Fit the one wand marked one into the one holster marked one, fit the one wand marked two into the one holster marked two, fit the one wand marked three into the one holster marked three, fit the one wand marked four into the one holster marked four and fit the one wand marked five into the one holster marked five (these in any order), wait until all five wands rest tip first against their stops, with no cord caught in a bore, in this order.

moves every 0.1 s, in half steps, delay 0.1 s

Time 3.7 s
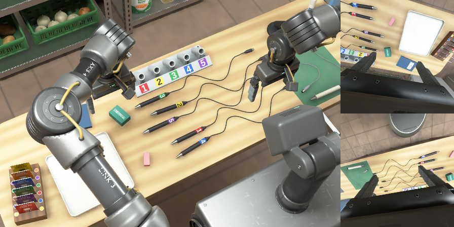C559 R581792442500600500412500452110e638717461 L470796432500600500412500452110e449720376

hold
B501500505
B502500518
R498500500 L498500498 B504500536
B505500552
L492502497 B506500561
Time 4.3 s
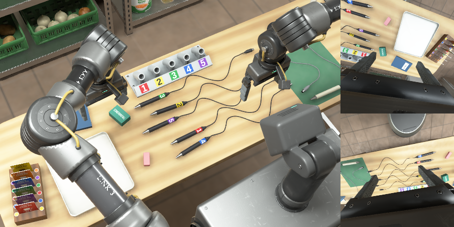C559 R572792443500600500416500446110e630717465 L463795425499600500416499446110e446720370

R494498497 B507500564
B507500562
R502500500 B506500553
B504500540
R504500502 B502500523
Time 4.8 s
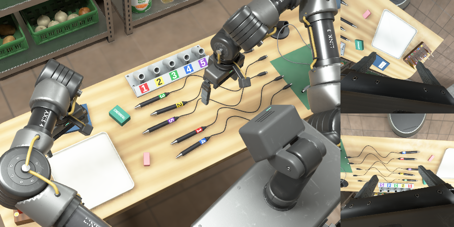C559 R544792441500600500430500429110e596717476 L441796401500600500430500429110e438720343

R506500501 L504498502
L504498504
hold
hold
hold
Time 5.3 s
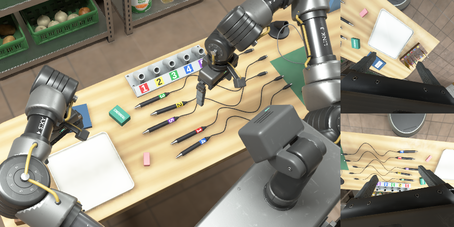C559 R542792441500600500431500427110e590717477 L440796398500600500432500427110e437720338

hold
hold
hold
hold
R496504498496506500500
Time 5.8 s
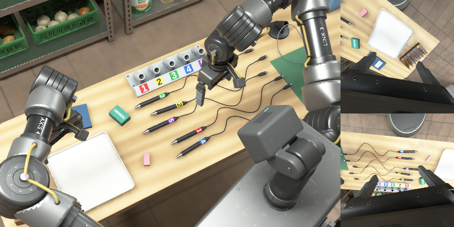C559 R542792441500600500431500427110e590717477 L439796398500600500432500427110e437720338

R485512495488522503500
R471522495475544509500e524536516
R456534501463568510500e541550524
R443542516453590511500e553570527
R436550539447606510500e563582526
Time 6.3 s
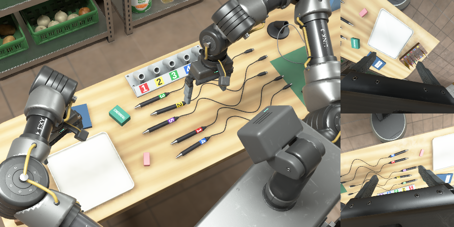C559 R534798441491598480409484461110e594724481 L439796398500600500432500427110e437720338

R439554567444614506500e573584521
R449560594446618504500e580582514
R469564612450614501500e579572504
R490564616458602500500e578560500
R507556602468582499500e562544496
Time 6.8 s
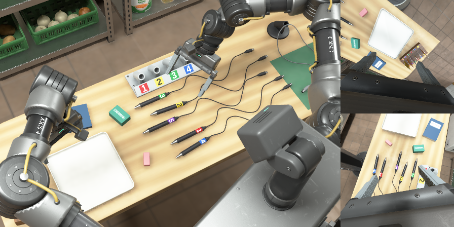C559 R521813463456582464425489565110e612744485 L439796398500600500432500427110e437720338

R512542577478558498500
R509522543488532499500
hold
hold
hold
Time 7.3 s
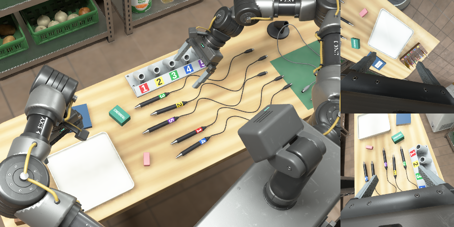C559 R523821476445578470453501588110e622751484 L439796398500600500432500427110e437719338

hold
R496504500500500502460
R488508499500502500460
R479512496500502500460
R473516495502500500460
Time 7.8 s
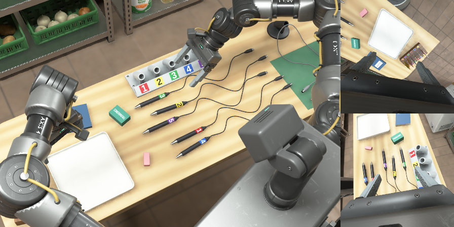C559 R522822476444578470453500588085e621752485 L439796398500600500432500427110e437719338

R465524494502500500460
R457530492500500500468
R453534493
R451536493
R451542491
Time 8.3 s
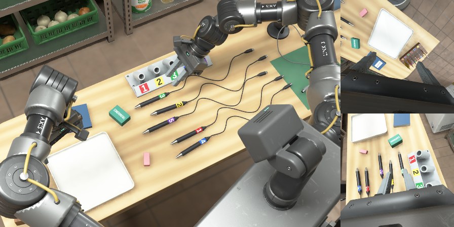C559 R511829474445578470453500588031e610756486 L439796398500600500432500427110e437719338

R455546491
R461550494
R472554497
R482554498
R492552499
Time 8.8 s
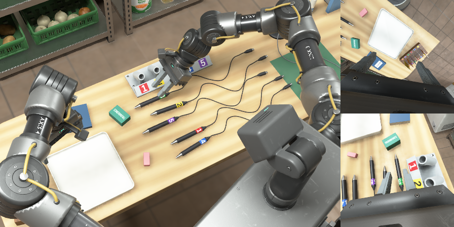C559 R500843473445578470453500588031e598763485 L439796398500600500432500427110e437719338

R498542498
R500534498
R500522500
R502516500
R500506500
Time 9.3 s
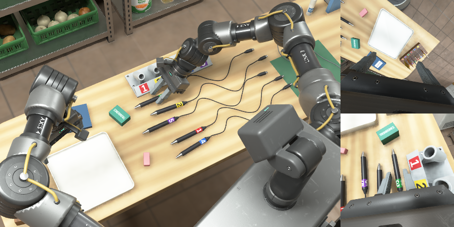C559 R500852472445578470453500588031e594770484 L439796398500600500432500427110e437719338

hold
R500500500
R500500500500500500469
hold
hold
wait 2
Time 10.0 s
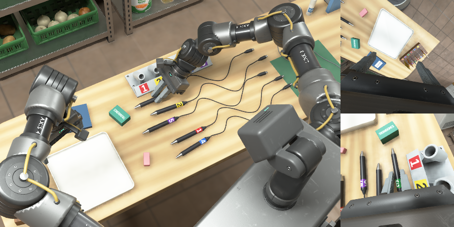C559 R500853472445578470453500588015e594770484 L439796398500600500432500427110e437719338

hold
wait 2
R500490500500506496500
R500480500497514492500e498478504
R502470502497524488500e497472506
R504462502496530482500e498470504
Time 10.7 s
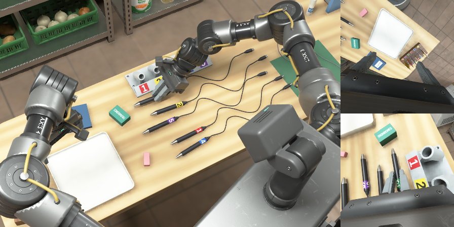C559 R500851473446580473460503591014e594768484 L439796398500600500432500427110e437720338

R506452503494532481500
R508446503494532483500
R515448505494532483500
R519450506494532481500
R521456506494532481500
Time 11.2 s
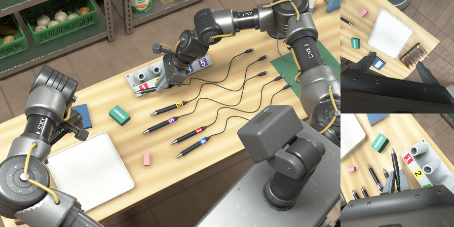C559 R503837474453587485490512599014e594759485 L439796398500600500432500427110e437720338

R523458506494532481500
R525462507494532481500
R525464509494532481500
R527470507494532481500
R527472507494532481500
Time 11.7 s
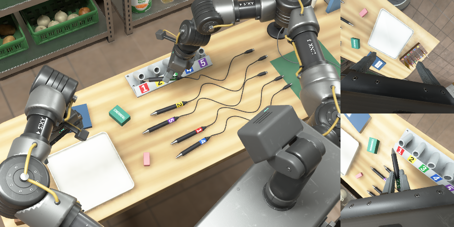C559 R509827476466594492523516596014e593750485 L439796398500600500432500427110e437720338

R527476509496532480500
R527478511496532480500
R527482511494532481500e487466495
R525486511494532483500e481460492
R523490512494532483500e479456490
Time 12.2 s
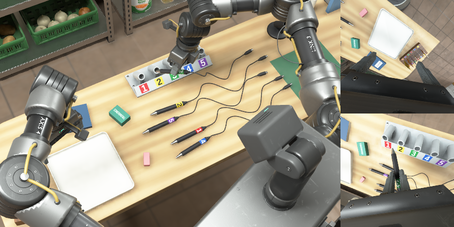C559 R516821479481598495553514583014e590743484 L439796398500600500432500427110e437720338

R521494512494532481500e473462489
R517496512494532481500e469466487
R513500513496532480500e467474487
R509504513496532482500e462478486
R507508513494532483500e460486486
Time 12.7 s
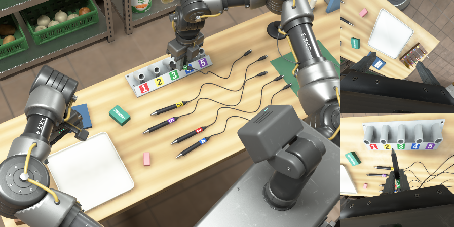C559 R521820482497600494578506563014e583734481 L439796398500600500432500427110e437720338

R503506512497526486500
R501506508499518490500
R500504504499508494500
R500502500
R500500500500500500500
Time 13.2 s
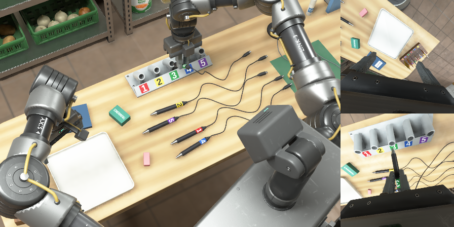C559 R522822485505599491588500548014e575732479 L439796398500600500432500427110e437720338

hold
hold
hold
hold
R498504504
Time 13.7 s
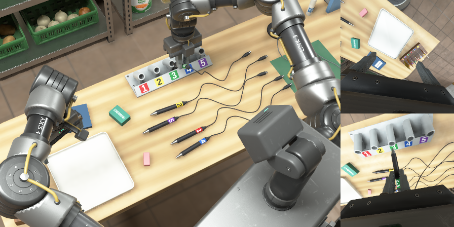C559 R522822485505599491588500548014e575733479 L439796398500600500432500427110e437720338

R495512511500502498500
R492522519
R487530526
R485534530
R483534530500500500500
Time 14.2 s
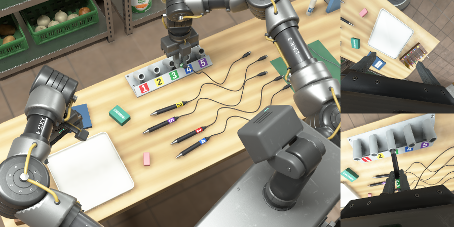C559 R519827489506599491588499547014e571736478 L439796398500600500432500427110e437720338

R485530526
R488526523
R490520519
R493516515
R495510509
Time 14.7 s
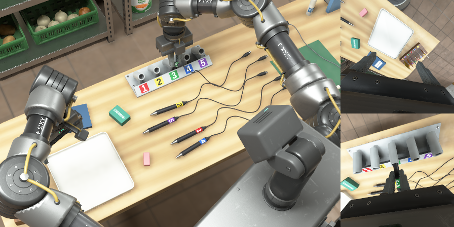C559 R516835496506599490588499547014e564742476 L439796398500600500432500427110e437720338

R497506506
hold
hold
hold
R498504502500500500517
R500502502
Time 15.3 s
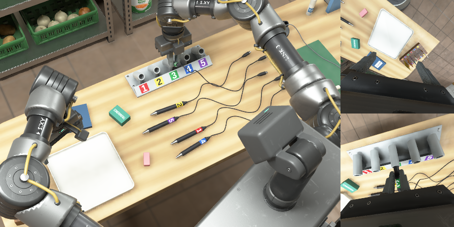C559 R516836497506599490588499547014e562744475 L439796398500600500432500427110e437720338

hold
hold
hold
hold
R500498498
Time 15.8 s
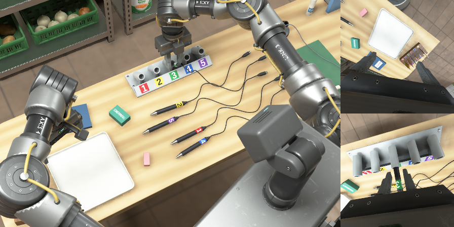C559 R515836497506599490588499547031e562744475 L439796398500600500432500427110e437720338

hold
hold
hold
R500498498
hold
hold
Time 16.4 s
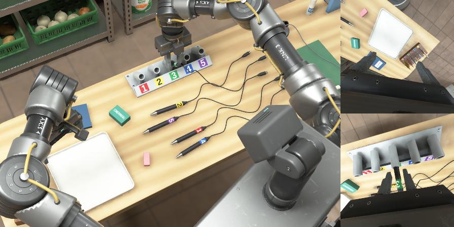C559 R515836497506599490588499547031e562744475 L439796398500600500432500427110e437720338

hold
R500490500500494504500
R500478498503486510500
R500466496505478514500
R499458494506472517500
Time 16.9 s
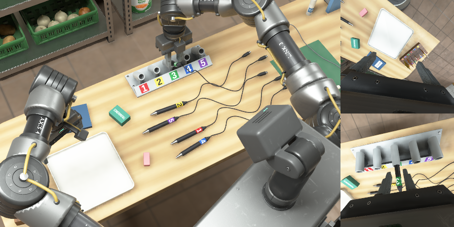C559 R515833496502600492584502554031e565742477 L439796398500600500432500427110e437720338

R499452488506470519500
R496450482506470521500
R498458478506470519500
R498466476506468519500
R499474472506468519500
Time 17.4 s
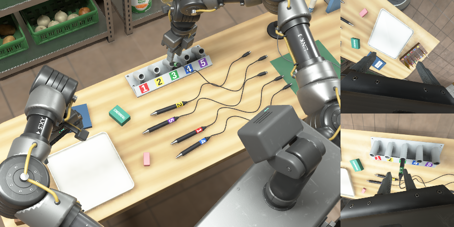C559 R515821492486599497565512575031e580733480 L439796398500600500432500427110e437720338

R499482468506470519500e549490507
R497490466506470519500e547496507
R498498464506470519500e543506508
R498506464506470519500
R498512464506470519500
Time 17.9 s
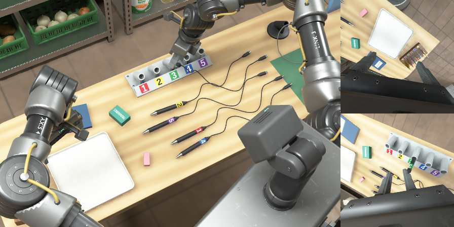C559 R514818483469595496538516591031e593731483 L439796398500600500432500427110e437720338

R500518462506470519500
R500524462506470519500
R500528464506468519500
R500534466506468519500
R501538468506470519500
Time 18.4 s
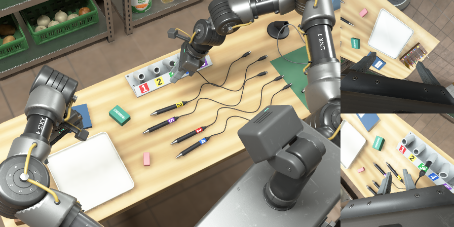C559 R514824473454588491507514599031e603738485 L439796398500600500432500427110e437720338

R501542470506470519500
R501546474506470521500
R502550478506470521500
R500552482506468519500e512544503
R501552486506470519500e506538499
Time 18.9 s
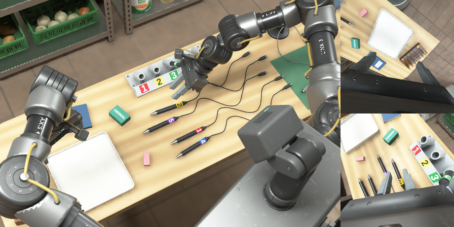C559 R514836466442579481477506597031e609751486 L439796398500600500432500427110e437720338

R501544490504476516500
R502532496503482512500
R502518498
hold
hold
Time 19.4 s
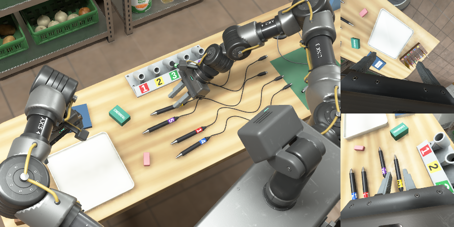C559 R514845465438574474461500592031e610758486 L439796398500600500432500427110e437720338

hold
R500510500
R500520500
R500528500
R500532500
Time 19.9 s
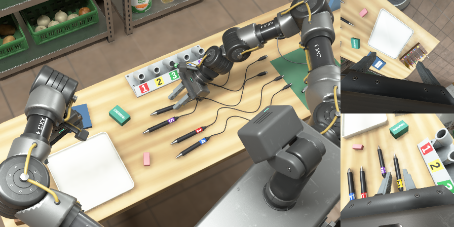C559 R514848464438574474461500592031e609760486 L439796398500600500432500427110e437720338

R500526500
R500516500
hold
hold
R500500500500500500469
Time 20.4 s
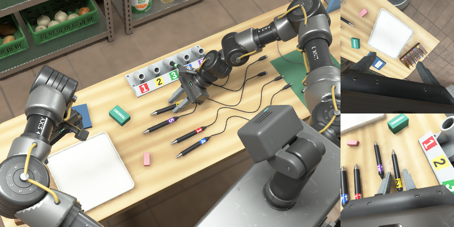C559 R514853465438574474461500592031e608763485 L439796398500600500432500427110e437720338

hold
hold
hold
hold
hold
R500490500498506496500
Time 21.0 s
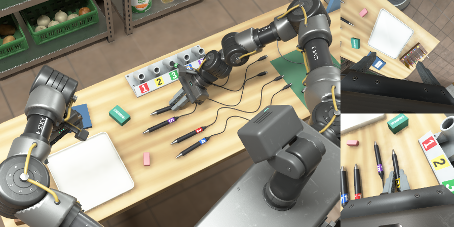C559 R514853465438574474461500592014e608763485 L439796398500600500432500427110e437720338

R500478500497516492500
R498466502497524486500
R498458502494530483500
R496450502492532481500
R496444504492534479500
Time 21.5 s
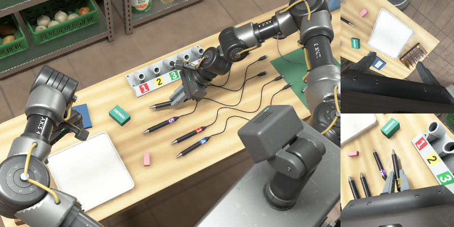C559 R514845465442580482480507598014e608758486 L439796398500600500432500427110e437720338

R497444506494534479500e470444499
R495446509494534481500e468444497
R495452509494532481500e465446496
R495456509494532479500
R495460509494534479500
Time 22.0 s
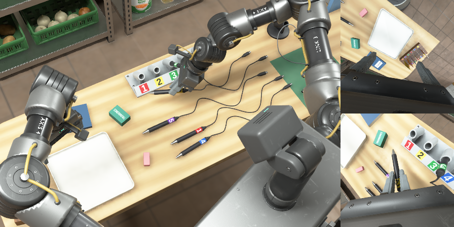C559 R513831467454588493513514598014e601744485 L439796398500600500432500427110e437720338

R495464511494534481500
R495468513492534481500
R495474513492534481500
R495478513494534481500
R495482513494532479500
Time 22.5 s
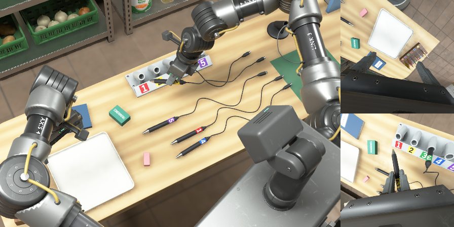C559 R512823470470595499546515588014e590734483 L439796398500600500432500427110e437720338

R495486513494532479500
R493490513494534481500
R493496515494534481500
R495500515494532481500
R495504515494532481500
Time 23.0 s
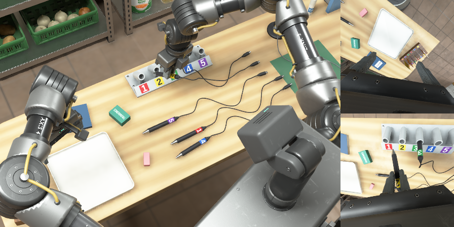C559 R510820474488599500573509568014e577730479 L439796398500600500432500427110e437720338

R495506515494532481500
R495508513494528484500
R497508508497520488500
R498504504
hold
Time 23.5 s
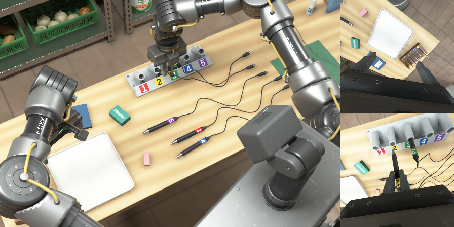C559 R509822477502600496588500548014e566732475 L439796398500600500432500427110e437720338

R502500500500500500500
hold
hold
hold
hold
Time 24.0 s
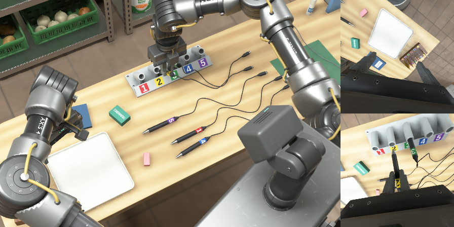C559 R509822478502600496588500548014e565732475 L439796398500600500432500427110e437720338

hold
R500500500
hold
hold
hold
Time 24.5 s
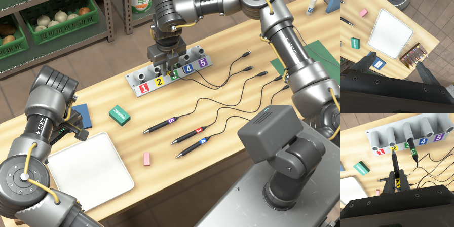C559 R509822478502600496588500548014e565732475 L439796398500600500432500427110e437720338

R498504504
R495512511
R490522519500502500500
R487530528
R483532532
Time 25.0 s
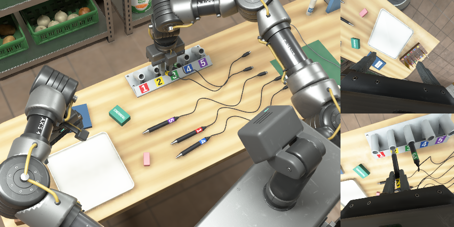C559 R508825481503600496588500548014e564734474 L439796398500600500432500427110e437720338

R483534530
R485530528
R488526523
R490520519
R493516515
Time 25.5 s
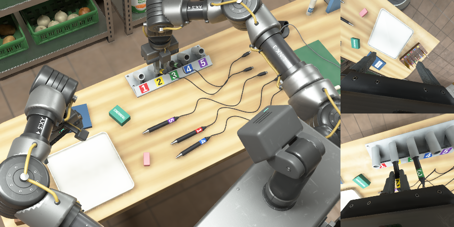C559 R504834488502600496588500548014e557741472 L439796398500600500432500427110e437720338

R495510511
R495506507
R498504502
hold
hold
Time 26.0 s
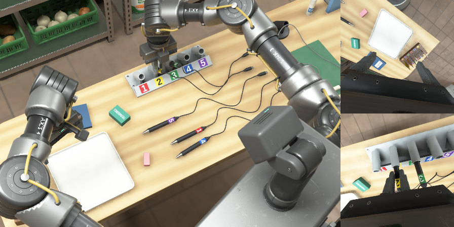C559 R503835490503600496588500547014e555743471 L439796398500600500432500427110e437720338

hold
R500502502
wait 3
R498502502500500500517
hold
hold
R500502500
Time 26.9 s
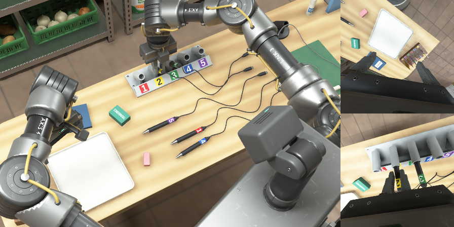C559 R503836490502600496588500548024e554743471 L439796398500600500432500427110e437720338

hold
hold
hold
hold
R502484496502492504500
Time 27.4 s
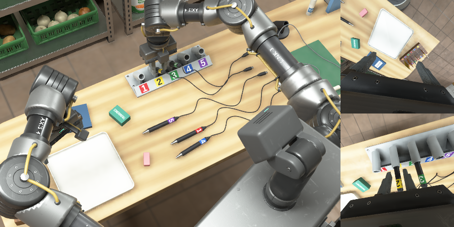C559 R503836490502600496588500548031e555743471 L439796398500600500432500427110e437720338

R503468492503484508500
R506454483503476514500
R508448477504472518500
R507444471506468517500
R507448467506466517500
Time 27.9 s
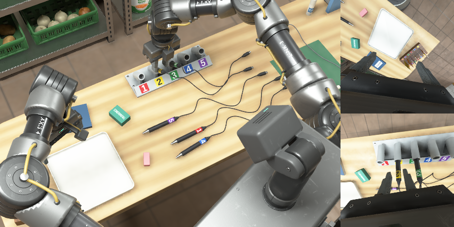C559 R504827487494600499579506561031e565736475 L439796398500600500432500427110e437720338

R506458463504466518500
R508472461504468518500
R506486459504468518500
R506498457504466520500
R504508457504466520500
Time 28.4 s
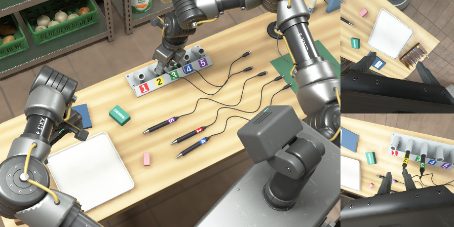C559 R505818477477597499554513583031e580730480 L439796398500600500432500427110e437720338

R504518457504468518500
R502526458504468518500e529522511
R502534458504466520500e529528511
R502538460506466519500
R504542461506468519500
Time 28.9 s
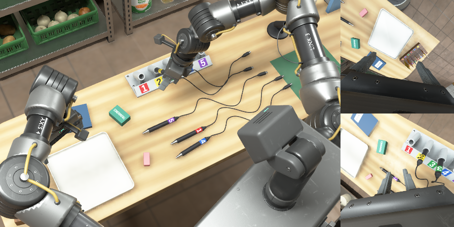C559 R506823465461592494523516596031e589736483 L439796398500600500432500427110e437720338

R502544464504468518500
R502546464504466518500
R501544468504466520500
R501544470504468520500
R501542474506468519500
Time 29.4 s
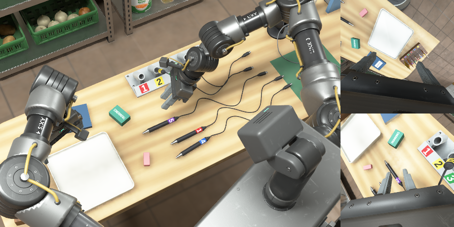C559 R506835455450585484490512599031e595748485 L439796398500600500432500427110e437720338

R502536478506468519500
R502532482504466520500
R503524486504468518500
R501516494503474514500
R502508496503480512500
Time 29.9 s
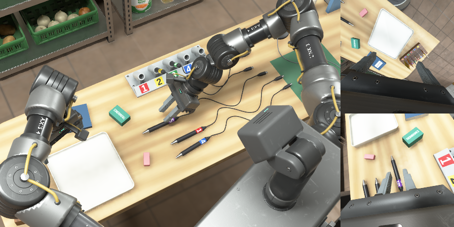C559 R507844450442576472460503591031e599759486 L439796398500600500432500427110e437720338

hold
hold
hold
R502510498e496498500
R502520496
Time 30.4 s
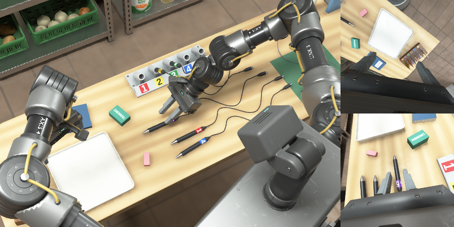C559 R507845449441574467452500588031e600761486 L439796398500600500432500427110e437720338

R502528496
R502532498
R502526500
R500516500
hold
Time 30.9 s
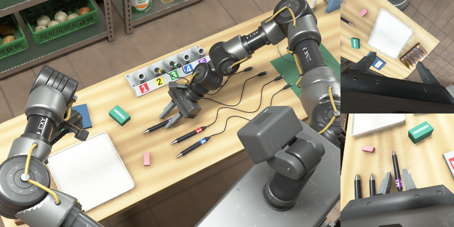C559 R508852449441574467452500588031e599764485 L439796398500600500432500427110e437720338

hold
R500500500
R500500500500500500469
hold
hold
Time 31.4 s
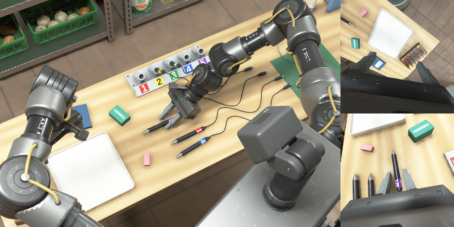C559 R507853449441574467452500588029e598765485 L439796398500600500432500427110e437720338

hold
hold
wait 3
R500486500500508496500
R500472502497516492500
R502456504497524486500
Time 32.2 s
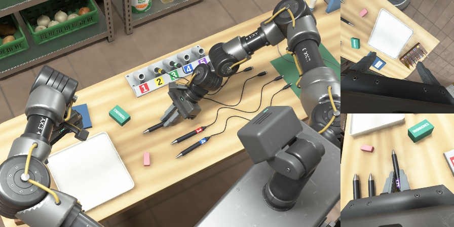C559 R507852449441574469454501589014e598764485 L439796398500600500432500427110e437720338

R507444507496530482500
R514432515494532483500
R520424520494532483500
R529424525494532481500e510426497
R533428531496532480500
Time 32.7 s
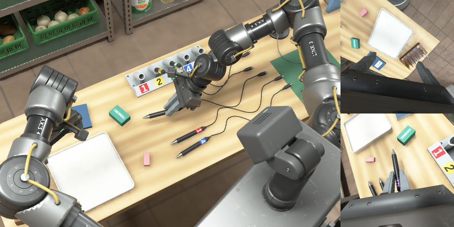C559 R510836452445581480480510597014e601752486 L439796398500600500432500427110e437720338

R540436536496532480500
R544442540494532481500
R547446545494534481500
R549454547494534481500
R551460549494532481500
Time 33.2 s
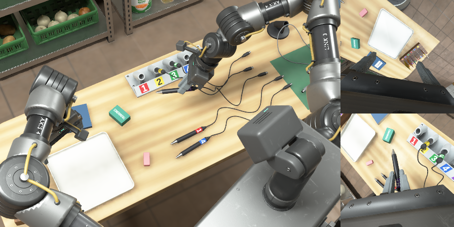C559 R521819462456589491512516598014e608736484 L439796398500600500432500427110e437720338

R552466551494532481500e523464490
R552472553494534481500
R550480553494532481500
R548488553494532479500
R546494554494532481500
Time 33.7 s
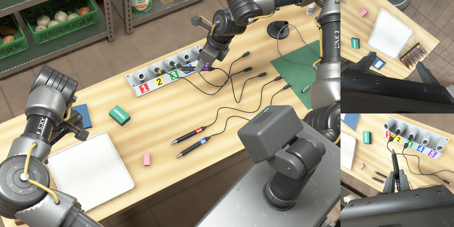C559 R535811476470595497544516588014e615728482 L439796398500600500432500427110e437720338

R542502552496534480500
R537510550496534480500
R531518547496532480500
R525526544494532481500e466496502
R516536543494532481500e456506505
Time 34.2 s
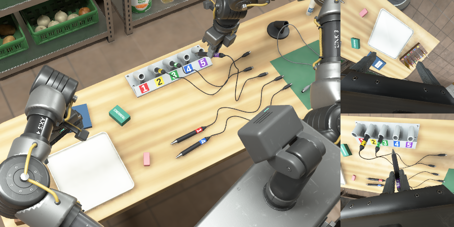C559 R545812489487599499571510570014e613728482 L439796398500600500432500427110e437720338

R510538537496532482500e450514505
R503536528497526486500
R500528518499518490500
R499516508499510494500
hold
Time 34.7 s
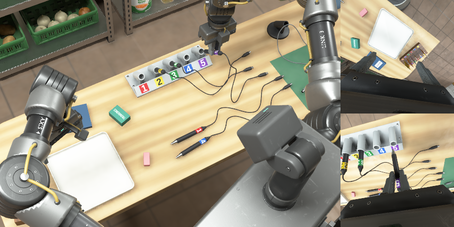C559 R547821498501600496587501549014e601730483 L439796398500600500432500427110e437720338

hold
hold
R496506504
R493512511500500498500
R490522519
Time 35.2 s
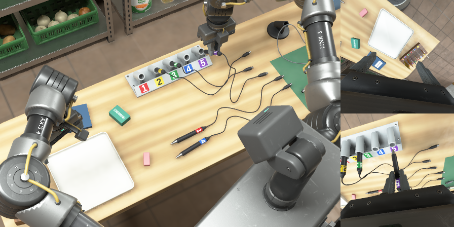C559 R547822499502600496588500548014e600731483 L439796398500600500432500427110e437720338

R487528526
R485534530
R485532530
R487530526
R486526522
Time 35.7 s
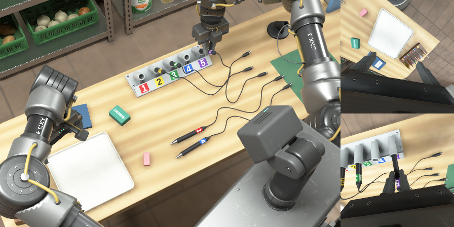C559 R544830506503600495588499548014e592736483 L439796398500600500432500427110e437720338

R488520519
R491516515e484524502
R495512511
R499508506
hold
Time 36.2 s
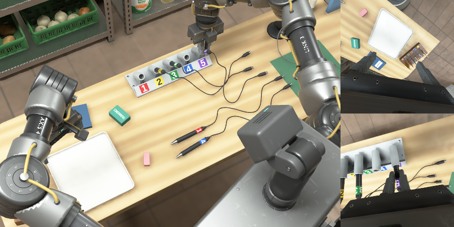C559 R541835510503600496588499548014e587741484 L439796398500600500432500427110e437720338

hold
hold
hold
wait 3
R500502502500500500517
hold
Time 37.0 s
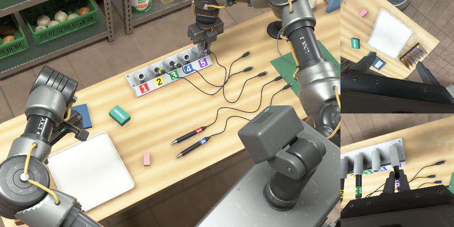C559 R541836510503600496588500548014e587742484 L439796398500600500432500427110e437720338

hold
R500500500
hold
hold
hold
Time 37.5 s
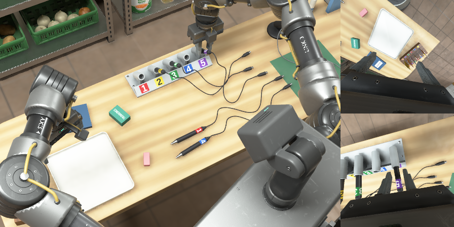C559 R541836511503600496588500548031e587742484 L439796398500600500432500427110e437720338

hold
R498490500500494504500
R498478498503486508500
R499466492503478512500
R499460486506470517500
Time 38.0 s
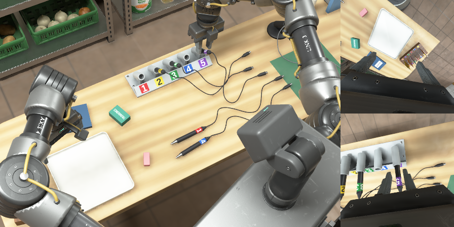C559 R540833510499600497584502554031e589740484 L439796398500600500432500427110e437720338

R495456474506466519500
R492458465504466520500
R491466455504466518500
R488474445504468518500
R487484437504468520500
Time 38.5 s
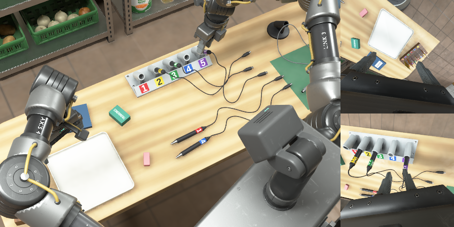C559 R539822501483599499562512578031e605735484 L439796398500600500432500427110e437720338

R489492431504466520500
R488502427504466520500
R488508423504468520500e534514498
R487514417504468518500e526514499
R485520415504466518500e522520502
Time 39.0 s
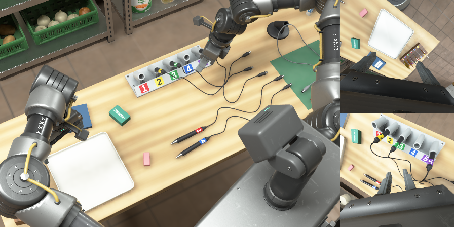C559 R536822482466594496533516593031e617737484 L439796398500600500432500427110e437720338

R485526415504466520500e518528502
R488528419504466520500e514530503
R490532423504466520500e504534502
R490536425504466520500
R491538429504468520500
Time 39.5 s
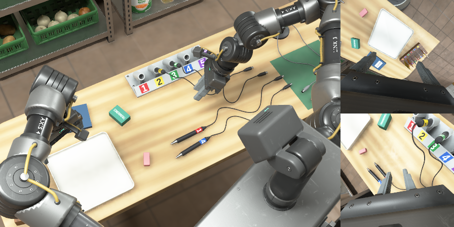C559 R532829460453587487499514599031e620744484 L439796398500600500432500427110e437720338

R491538433506468519500
R492538443506466519500
R495540448504466518500
R496538462504466518500
R497536470504468520500
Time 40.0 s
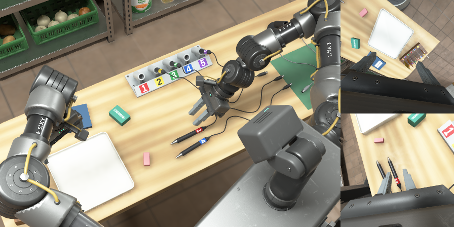C559 R530840444444579475467507594031e620755485 L439796398500600500432500427110e437720338

R500528482504474516500
R501518492503482512500
R502508498501490506500
R500502500
hold
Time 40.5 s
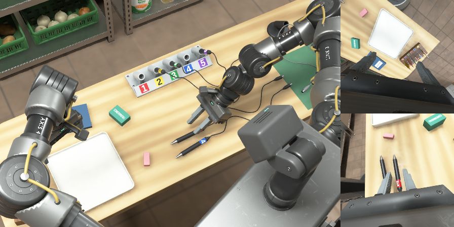C559 R530845440441574467451500587031e621762484 L439796398500600500432500427110e437720338

R500500500500500500500
hold
R500502500
R502510496
R501520494
R502528496e490510501
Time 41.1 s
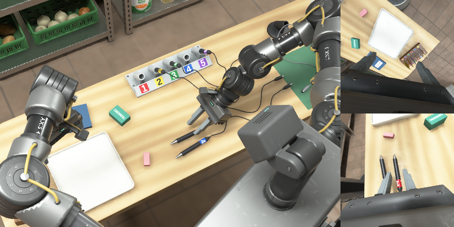C559 R530847440441574467451500587031e621763484 L439796398500600500432500427110e437720338

R500530498
R500526500
R502518500
hold
hold
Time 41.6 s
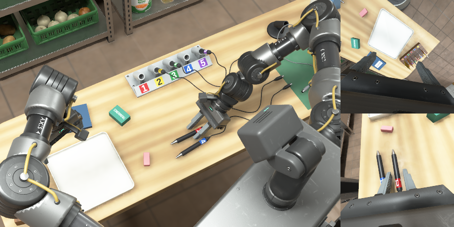C559 R530853440441574466450500587031e619766484 L439796398500600500432500427110e437720338

R500500500500502500469
hold
hold
hold
hold
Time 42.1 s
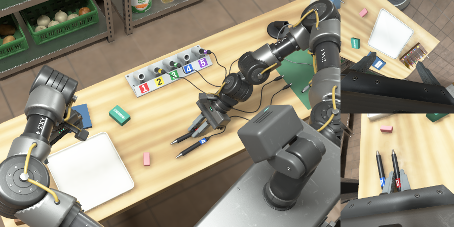C559 R530853440441574467451500587014e619766484 L439796398500600500432500427110e437720338

hold
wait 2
R500490500500506496500
R498480500499514492500
R494470503497524486500
R492462505494530483500
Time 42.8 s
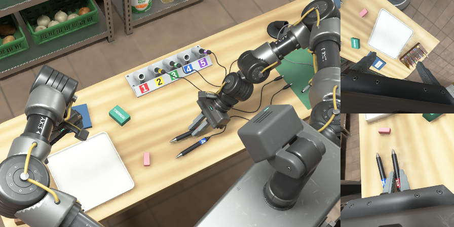C559 R530850440442576471458503591014e619765484 L439796398500600500432500427110e437720338

R487452509494532483500
R483448514496532482500
R478448516496532480500
R474450521494534481500e438436502
R470454523494534481500
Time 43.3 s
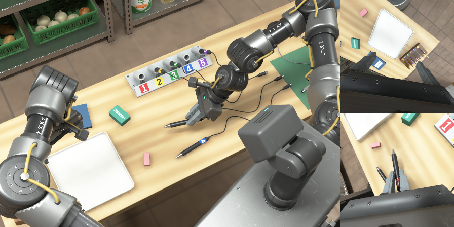C559 R526837443448584483488512598014e611754486 L439796398500600500432500427110e437720338

R466456526496534480500
R465460528496532480500
R465466530494532481500
R463468530494534483500
R463472532496534482500
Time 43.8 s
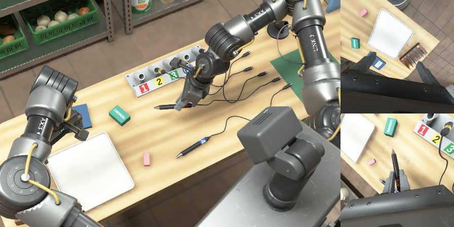C559 R517827451461592493521517596014e595738484 L439796398500600500432500427110e437720338

R463476532496532480500
R461478532494532481500
R461482532494534483500e437472478
R463486532496534482500
R467490532496532482500
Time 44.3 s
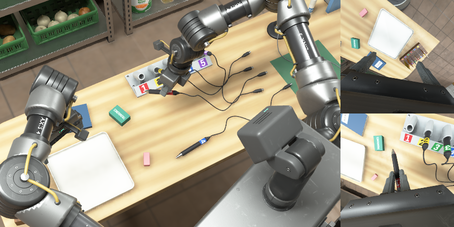C559 R506821460476597498553515584014e579730479 L439796398500600500432500427110e437720338

R469494529496532482500
R473496529496532482500
R477500527496532480500
R480504524494534481500
R484508520496532482500
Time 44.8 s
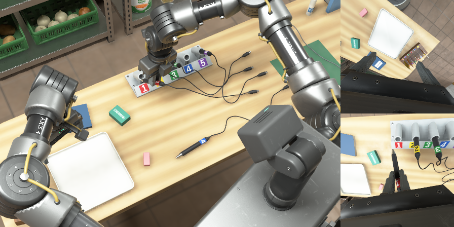C559 R499820468493600498577507563014e563728473 L439796398500600500432500427110e437720338

R490508515497526486500
R495506511497518490500
R498504504
R500502500500502498500
hold
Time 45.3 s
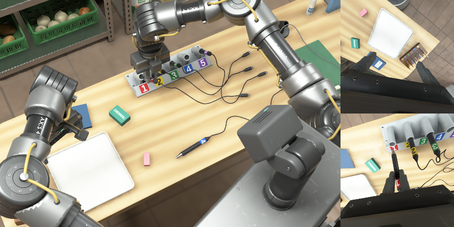C559 R497822470502600496587500548014e553731468 L439796398500600500432500427110e437720338

hold
hold
hold
hold
hold
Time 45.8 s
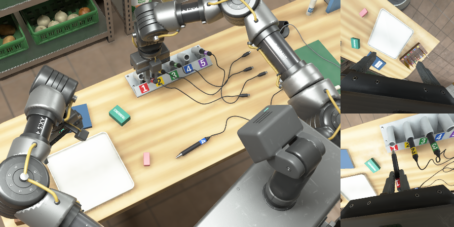C559 R497822470502600496588500548014e553731468 L439796398500600500432500427110e437720338

hold
hold
hold
hold
hold
hold
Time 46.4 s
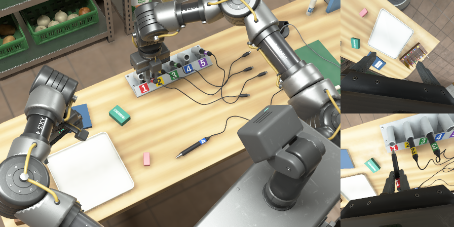C559 R497822470502600496588500548014e553731468 L439796398500600500432500427110e437720338

hold
R497504506
R493512513500502500500
R490522519
R487530526
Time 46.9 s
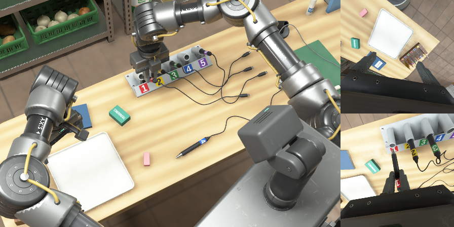C559 R496823472502600495588500548014e552732467 L439796398500600500432500427110e437720338

R483532530500500498500
R483532530
R485528526
R488526523
R490522519
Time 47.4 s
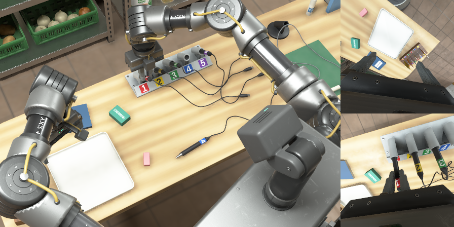C559 R492831479504600495588499548014e545740464 L439796398500600500432500427110e437720338

R491518515
R495510511
R497506506
R498504504
hold
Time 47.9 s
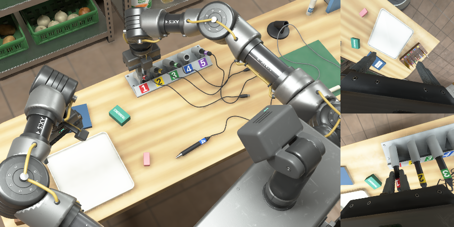C559 R490835483504600495588499548014e542744462 L439796398500600500432500427110e437720338

hold
hold
R500502502
hold
hold
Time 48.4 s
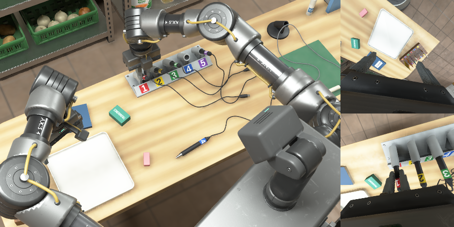C559 R490835483503600495588499548014e542744462 L439796398500600500432500427110e437720338

hold
R498502502500500500517
hold
R500502502
R500500500
hold
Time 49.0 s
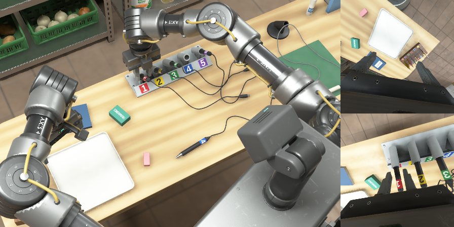C559 R490836483504600495588499548031e542745462 L439796398500600500432500427110e437720338

hold
hold
hold
R500490500502494504500
R502478498503486508500
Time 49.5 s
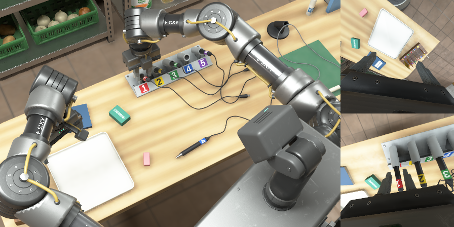C559 R490836483503600495588499548031e542744462 L439796398500600500432500427110e437720338

R503468494503478514500
R505462491504470518500
R510458485504468518500
R518460476504468518500
R523466469504466518500
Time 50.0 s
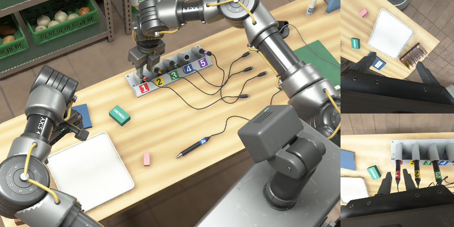C559 R491826480490600498573508568031e554735469 L439796398500600500432500427110e437720338

R529472465502466518500
R532482459502468518500
R535490454504468518500
R541498450504468518500
R543502447502468518500e564500519
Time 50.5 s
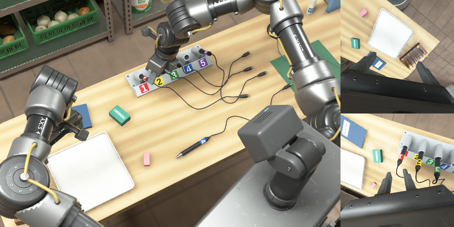C559 R500821469474597497547515587031e573730477 L439796398500600500432500427110e437720338

R545508445502466518500
R545514445504468516500
R548520443504468516500
R546522443502468518500
R546526443502466518500
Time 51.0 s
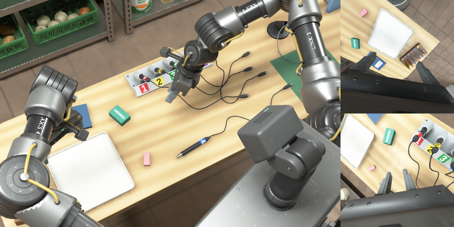C559 R512824454461592490515517597031e589733482 L439796398500600500432500427110e437720338

R547530445504468518500
R547534445504468518500
R543534449504468518500e549544507
R539534454504466518500
R536536456504466518500
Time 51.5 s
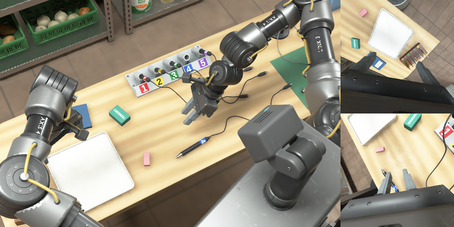C559 R524832440451585480483513598031e604745486 L439796398500600500432500427110e437719338

R532536462504468518500
R529534467502468518500
R523534473502466518500
R516532480504468518500
R511524487503474514500
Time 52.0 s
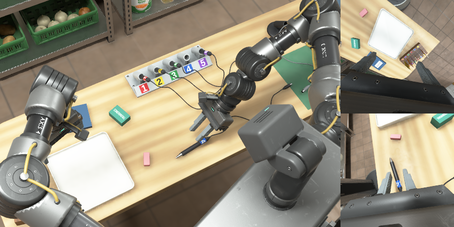C559 R532842431445577466452505588031e615758485 L439796398500600500432500427110e437719338

R505516493503480510500
R502510498501490506500
hold
R500500500500500500500
hold
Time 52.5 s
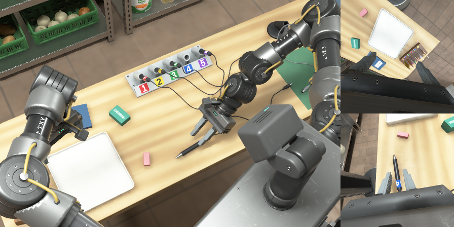C559 R533845430445574461442500582031e618762485 L439796398500600500432500427110e437719338

hold
R502508498500502500500
R503520494
R504530496500502500500
R502532498e502530496
R502526498e502526496
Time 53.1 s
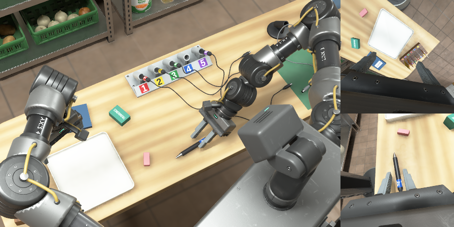C559 R533849429444574462443500582031e618765484 L439796398500600500432500427110e437719338

R502516500e502514498
R500506500e500508498
hold
R500500500
R500500500500500500469
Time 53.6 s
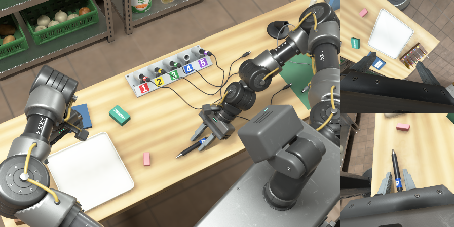C559 R533853429444574462443500582031e618769484 L439796398500600500432500427110e437720338

hold
hold
hold
hold
hold
R500486500498504496500
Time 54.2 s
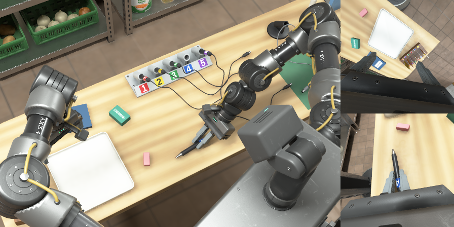C559 R533853429444574462443500582014e618769484 L439796398500600500432500427110e437720338

R500470502495508490500
R498454504492514485500
R499442506488518481500
R499430510488520481500
R502424516488522483500e500436502
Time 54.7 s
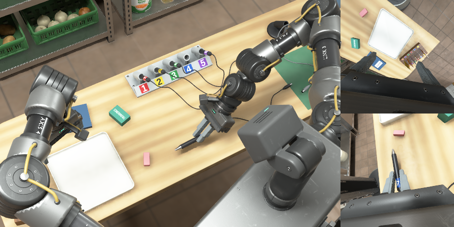C559 R533842430449577463454512588014e618762485 L439796398500600500432500427110e437720338

R502424522488522483500e506436499 Le500500500
R501430528490522483500
R501434532490524483500
R502440536490524483500
R504446540490524485500
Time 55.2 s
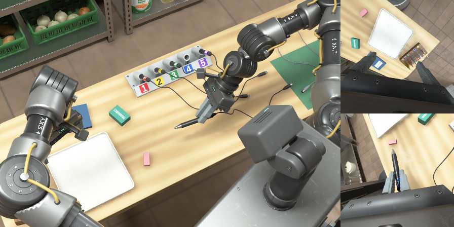C559 R534823437453581465477527594014e620747484 L439796398500600500432500427110e437720338

R504452542492526485500
R505458544492526485500
R503464548494526484500
R503470550494526484500e506472495
R503474552496526484500e502470496
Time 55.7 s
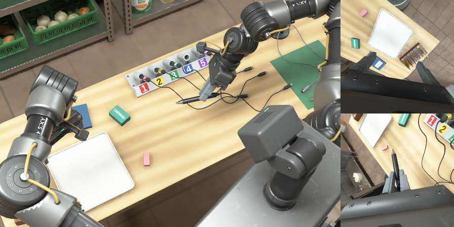C559 R535811450457586470504535594014e624739483 L439796398500600500432500427110e437720338

R503478552496528484500
R505484552496528484500
R505490552498528484500
R504494554500528484500
R502500554500528484500
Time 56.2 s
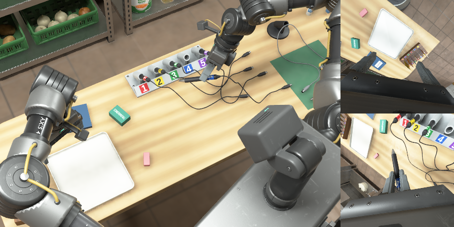C559 R536807464463590478533535588014e623733482 L439796398500600500432500427110e437720338

R501504552500528482500
R501510550502530482500
R501514550504530481500
R501518548504528479500
R499522546504528477500
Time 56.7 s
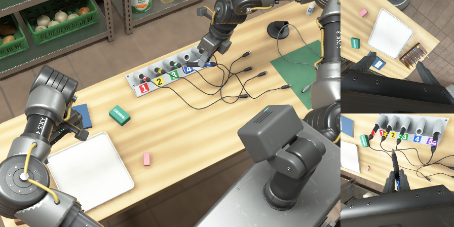C559 R537809478474596487561526575014e616730482 L439796398500600500432500427110e437720338

R496526543504528477500e442488500
R496530539504528477500
R496534535504528477500
R495538531504528476500
R494532523504522479500
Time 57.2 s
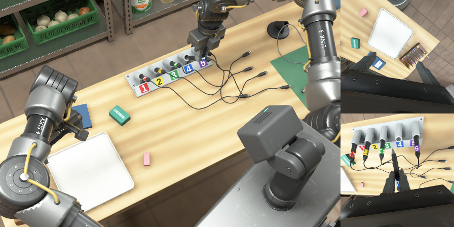C559 R536817489493600494582509556014e600729483 L439796398500600500432500427110e437720338

R495524515505516485500
R499514506503508492500
hold
hold
R500498500
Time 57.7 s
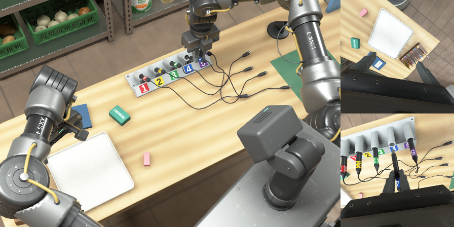C559 R535822491502600496588500548014e589731482 L439796398500600500432500427110e437720338

hold
R496504504
R495512511500502498500
R490522519
R487530526
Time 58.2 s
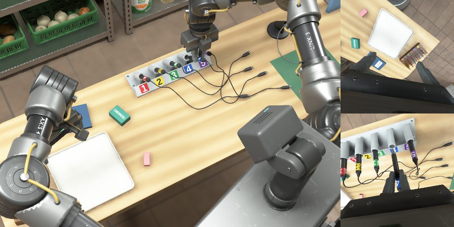C559 R534824493503600496588499548014e588731482 L439796398500600500432500427110e437720338

R485534530
R485532530
R487528528
R488524521
R490520517
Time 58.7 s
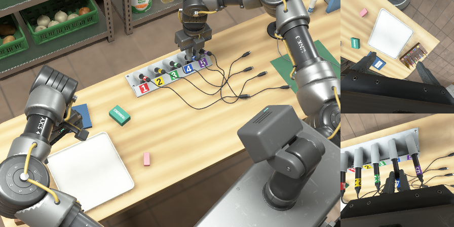C559 R530832501503600496588499548014e581737482 L439796398500600500432500427110e437720338

R491516515
R495512511
R497508506
hold
hold
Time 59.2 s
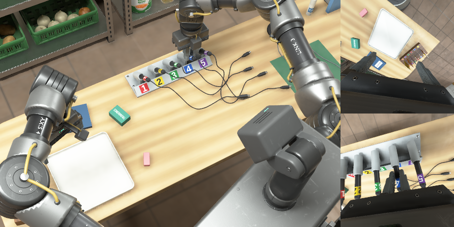C559 R528835503503600496588499547014e577741481 L439796398500600500432500427110e437720338

hold
R498500502500500500517
hold
hold
R500502502
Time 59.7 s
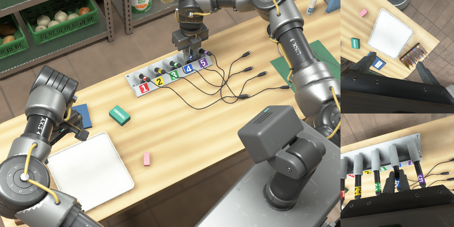C559 R528835504503600496588499548021e577741481 L439796398500600500432500427110e437720338

hold
hold
R500494500
R500478498
R502458496
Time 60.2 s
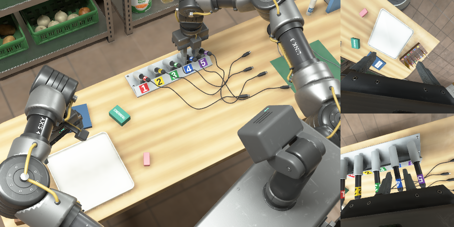C559 R528835504503600496588499547031e577741481 L439796398500600500432500427110e437720338

R507438491
R513424487e524446496
R521414474502500502500e542438496
R530412461504500504500
R541422452506500503500
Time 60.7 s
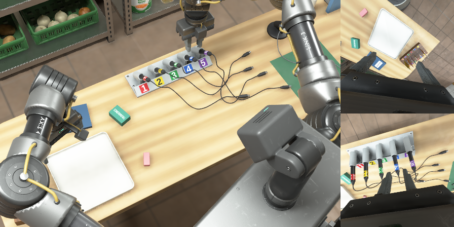C559 R532816499502600498588499547031e583729480 L439796398500600500432500427110e437720338

R543434447509500505500
R542446443511498507500e571452489
R542456441509498505500e563454485
R533470450506500503500e545472489
R521480466504500504500
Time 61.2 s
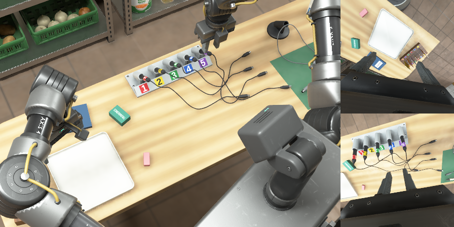C559 R543801485497600507588500548031e603716478 L439796398500600500432500427110e437720338

R508492483502500502500
R502498496
hold
hold
hold
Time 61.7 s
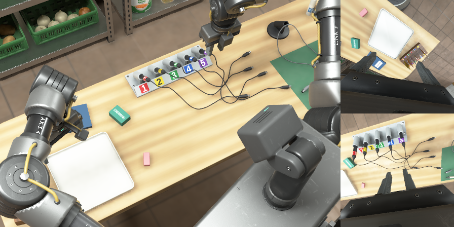C559 R545799482495600508588500548031e607715478 L439796398500600500432500427110e437720338

hold
hold
hold
hold
hold
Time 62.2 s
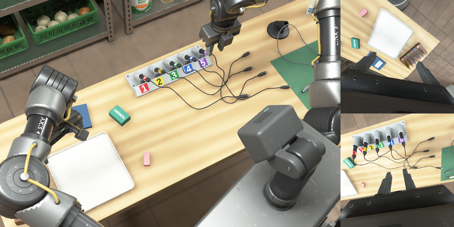C559 R545799482495600508588500548031e607715478 L439796398500600500432500427110e437720338

hold
hold
hold
hold
hold
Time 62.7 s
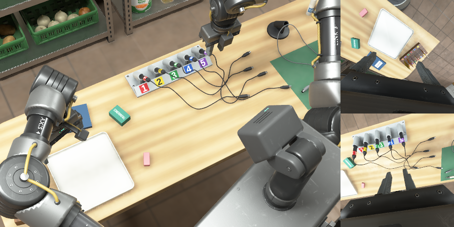C559 R545799482495600508588500548031e607715478 L439796398500600500432500427110e437720338

hold
hold
hold
hold
hold
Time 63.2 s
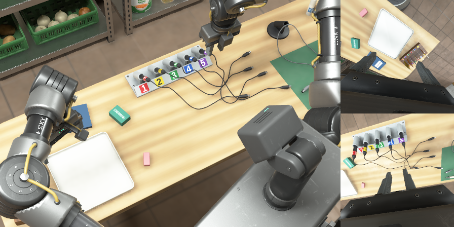C559 R545799482495600508588500548031e607715478 L439796398500600500432500427110e437720338

hold
hold
hold
hold
hold
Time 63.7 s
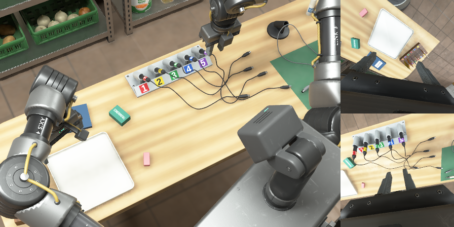C559 R545799482495600508588500548031e607715478 L439796398500600500432500427110e437720338

hold
hold
hold
hold
hold
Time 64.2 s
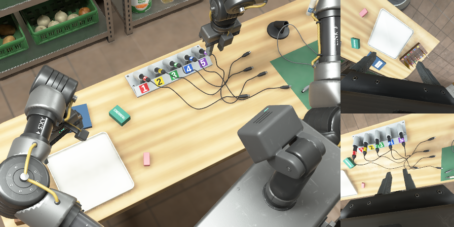C559 R545799482495600508588500548031e607715478 L439796398500600500432500427110e437720338

hold
hold
hold
hold
hold
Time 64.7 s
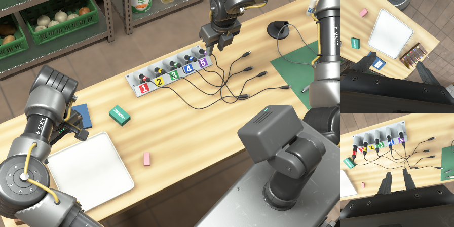C559 R545799482495600508588500548031e607715478 L439796398500600500432500427110e437720338

done
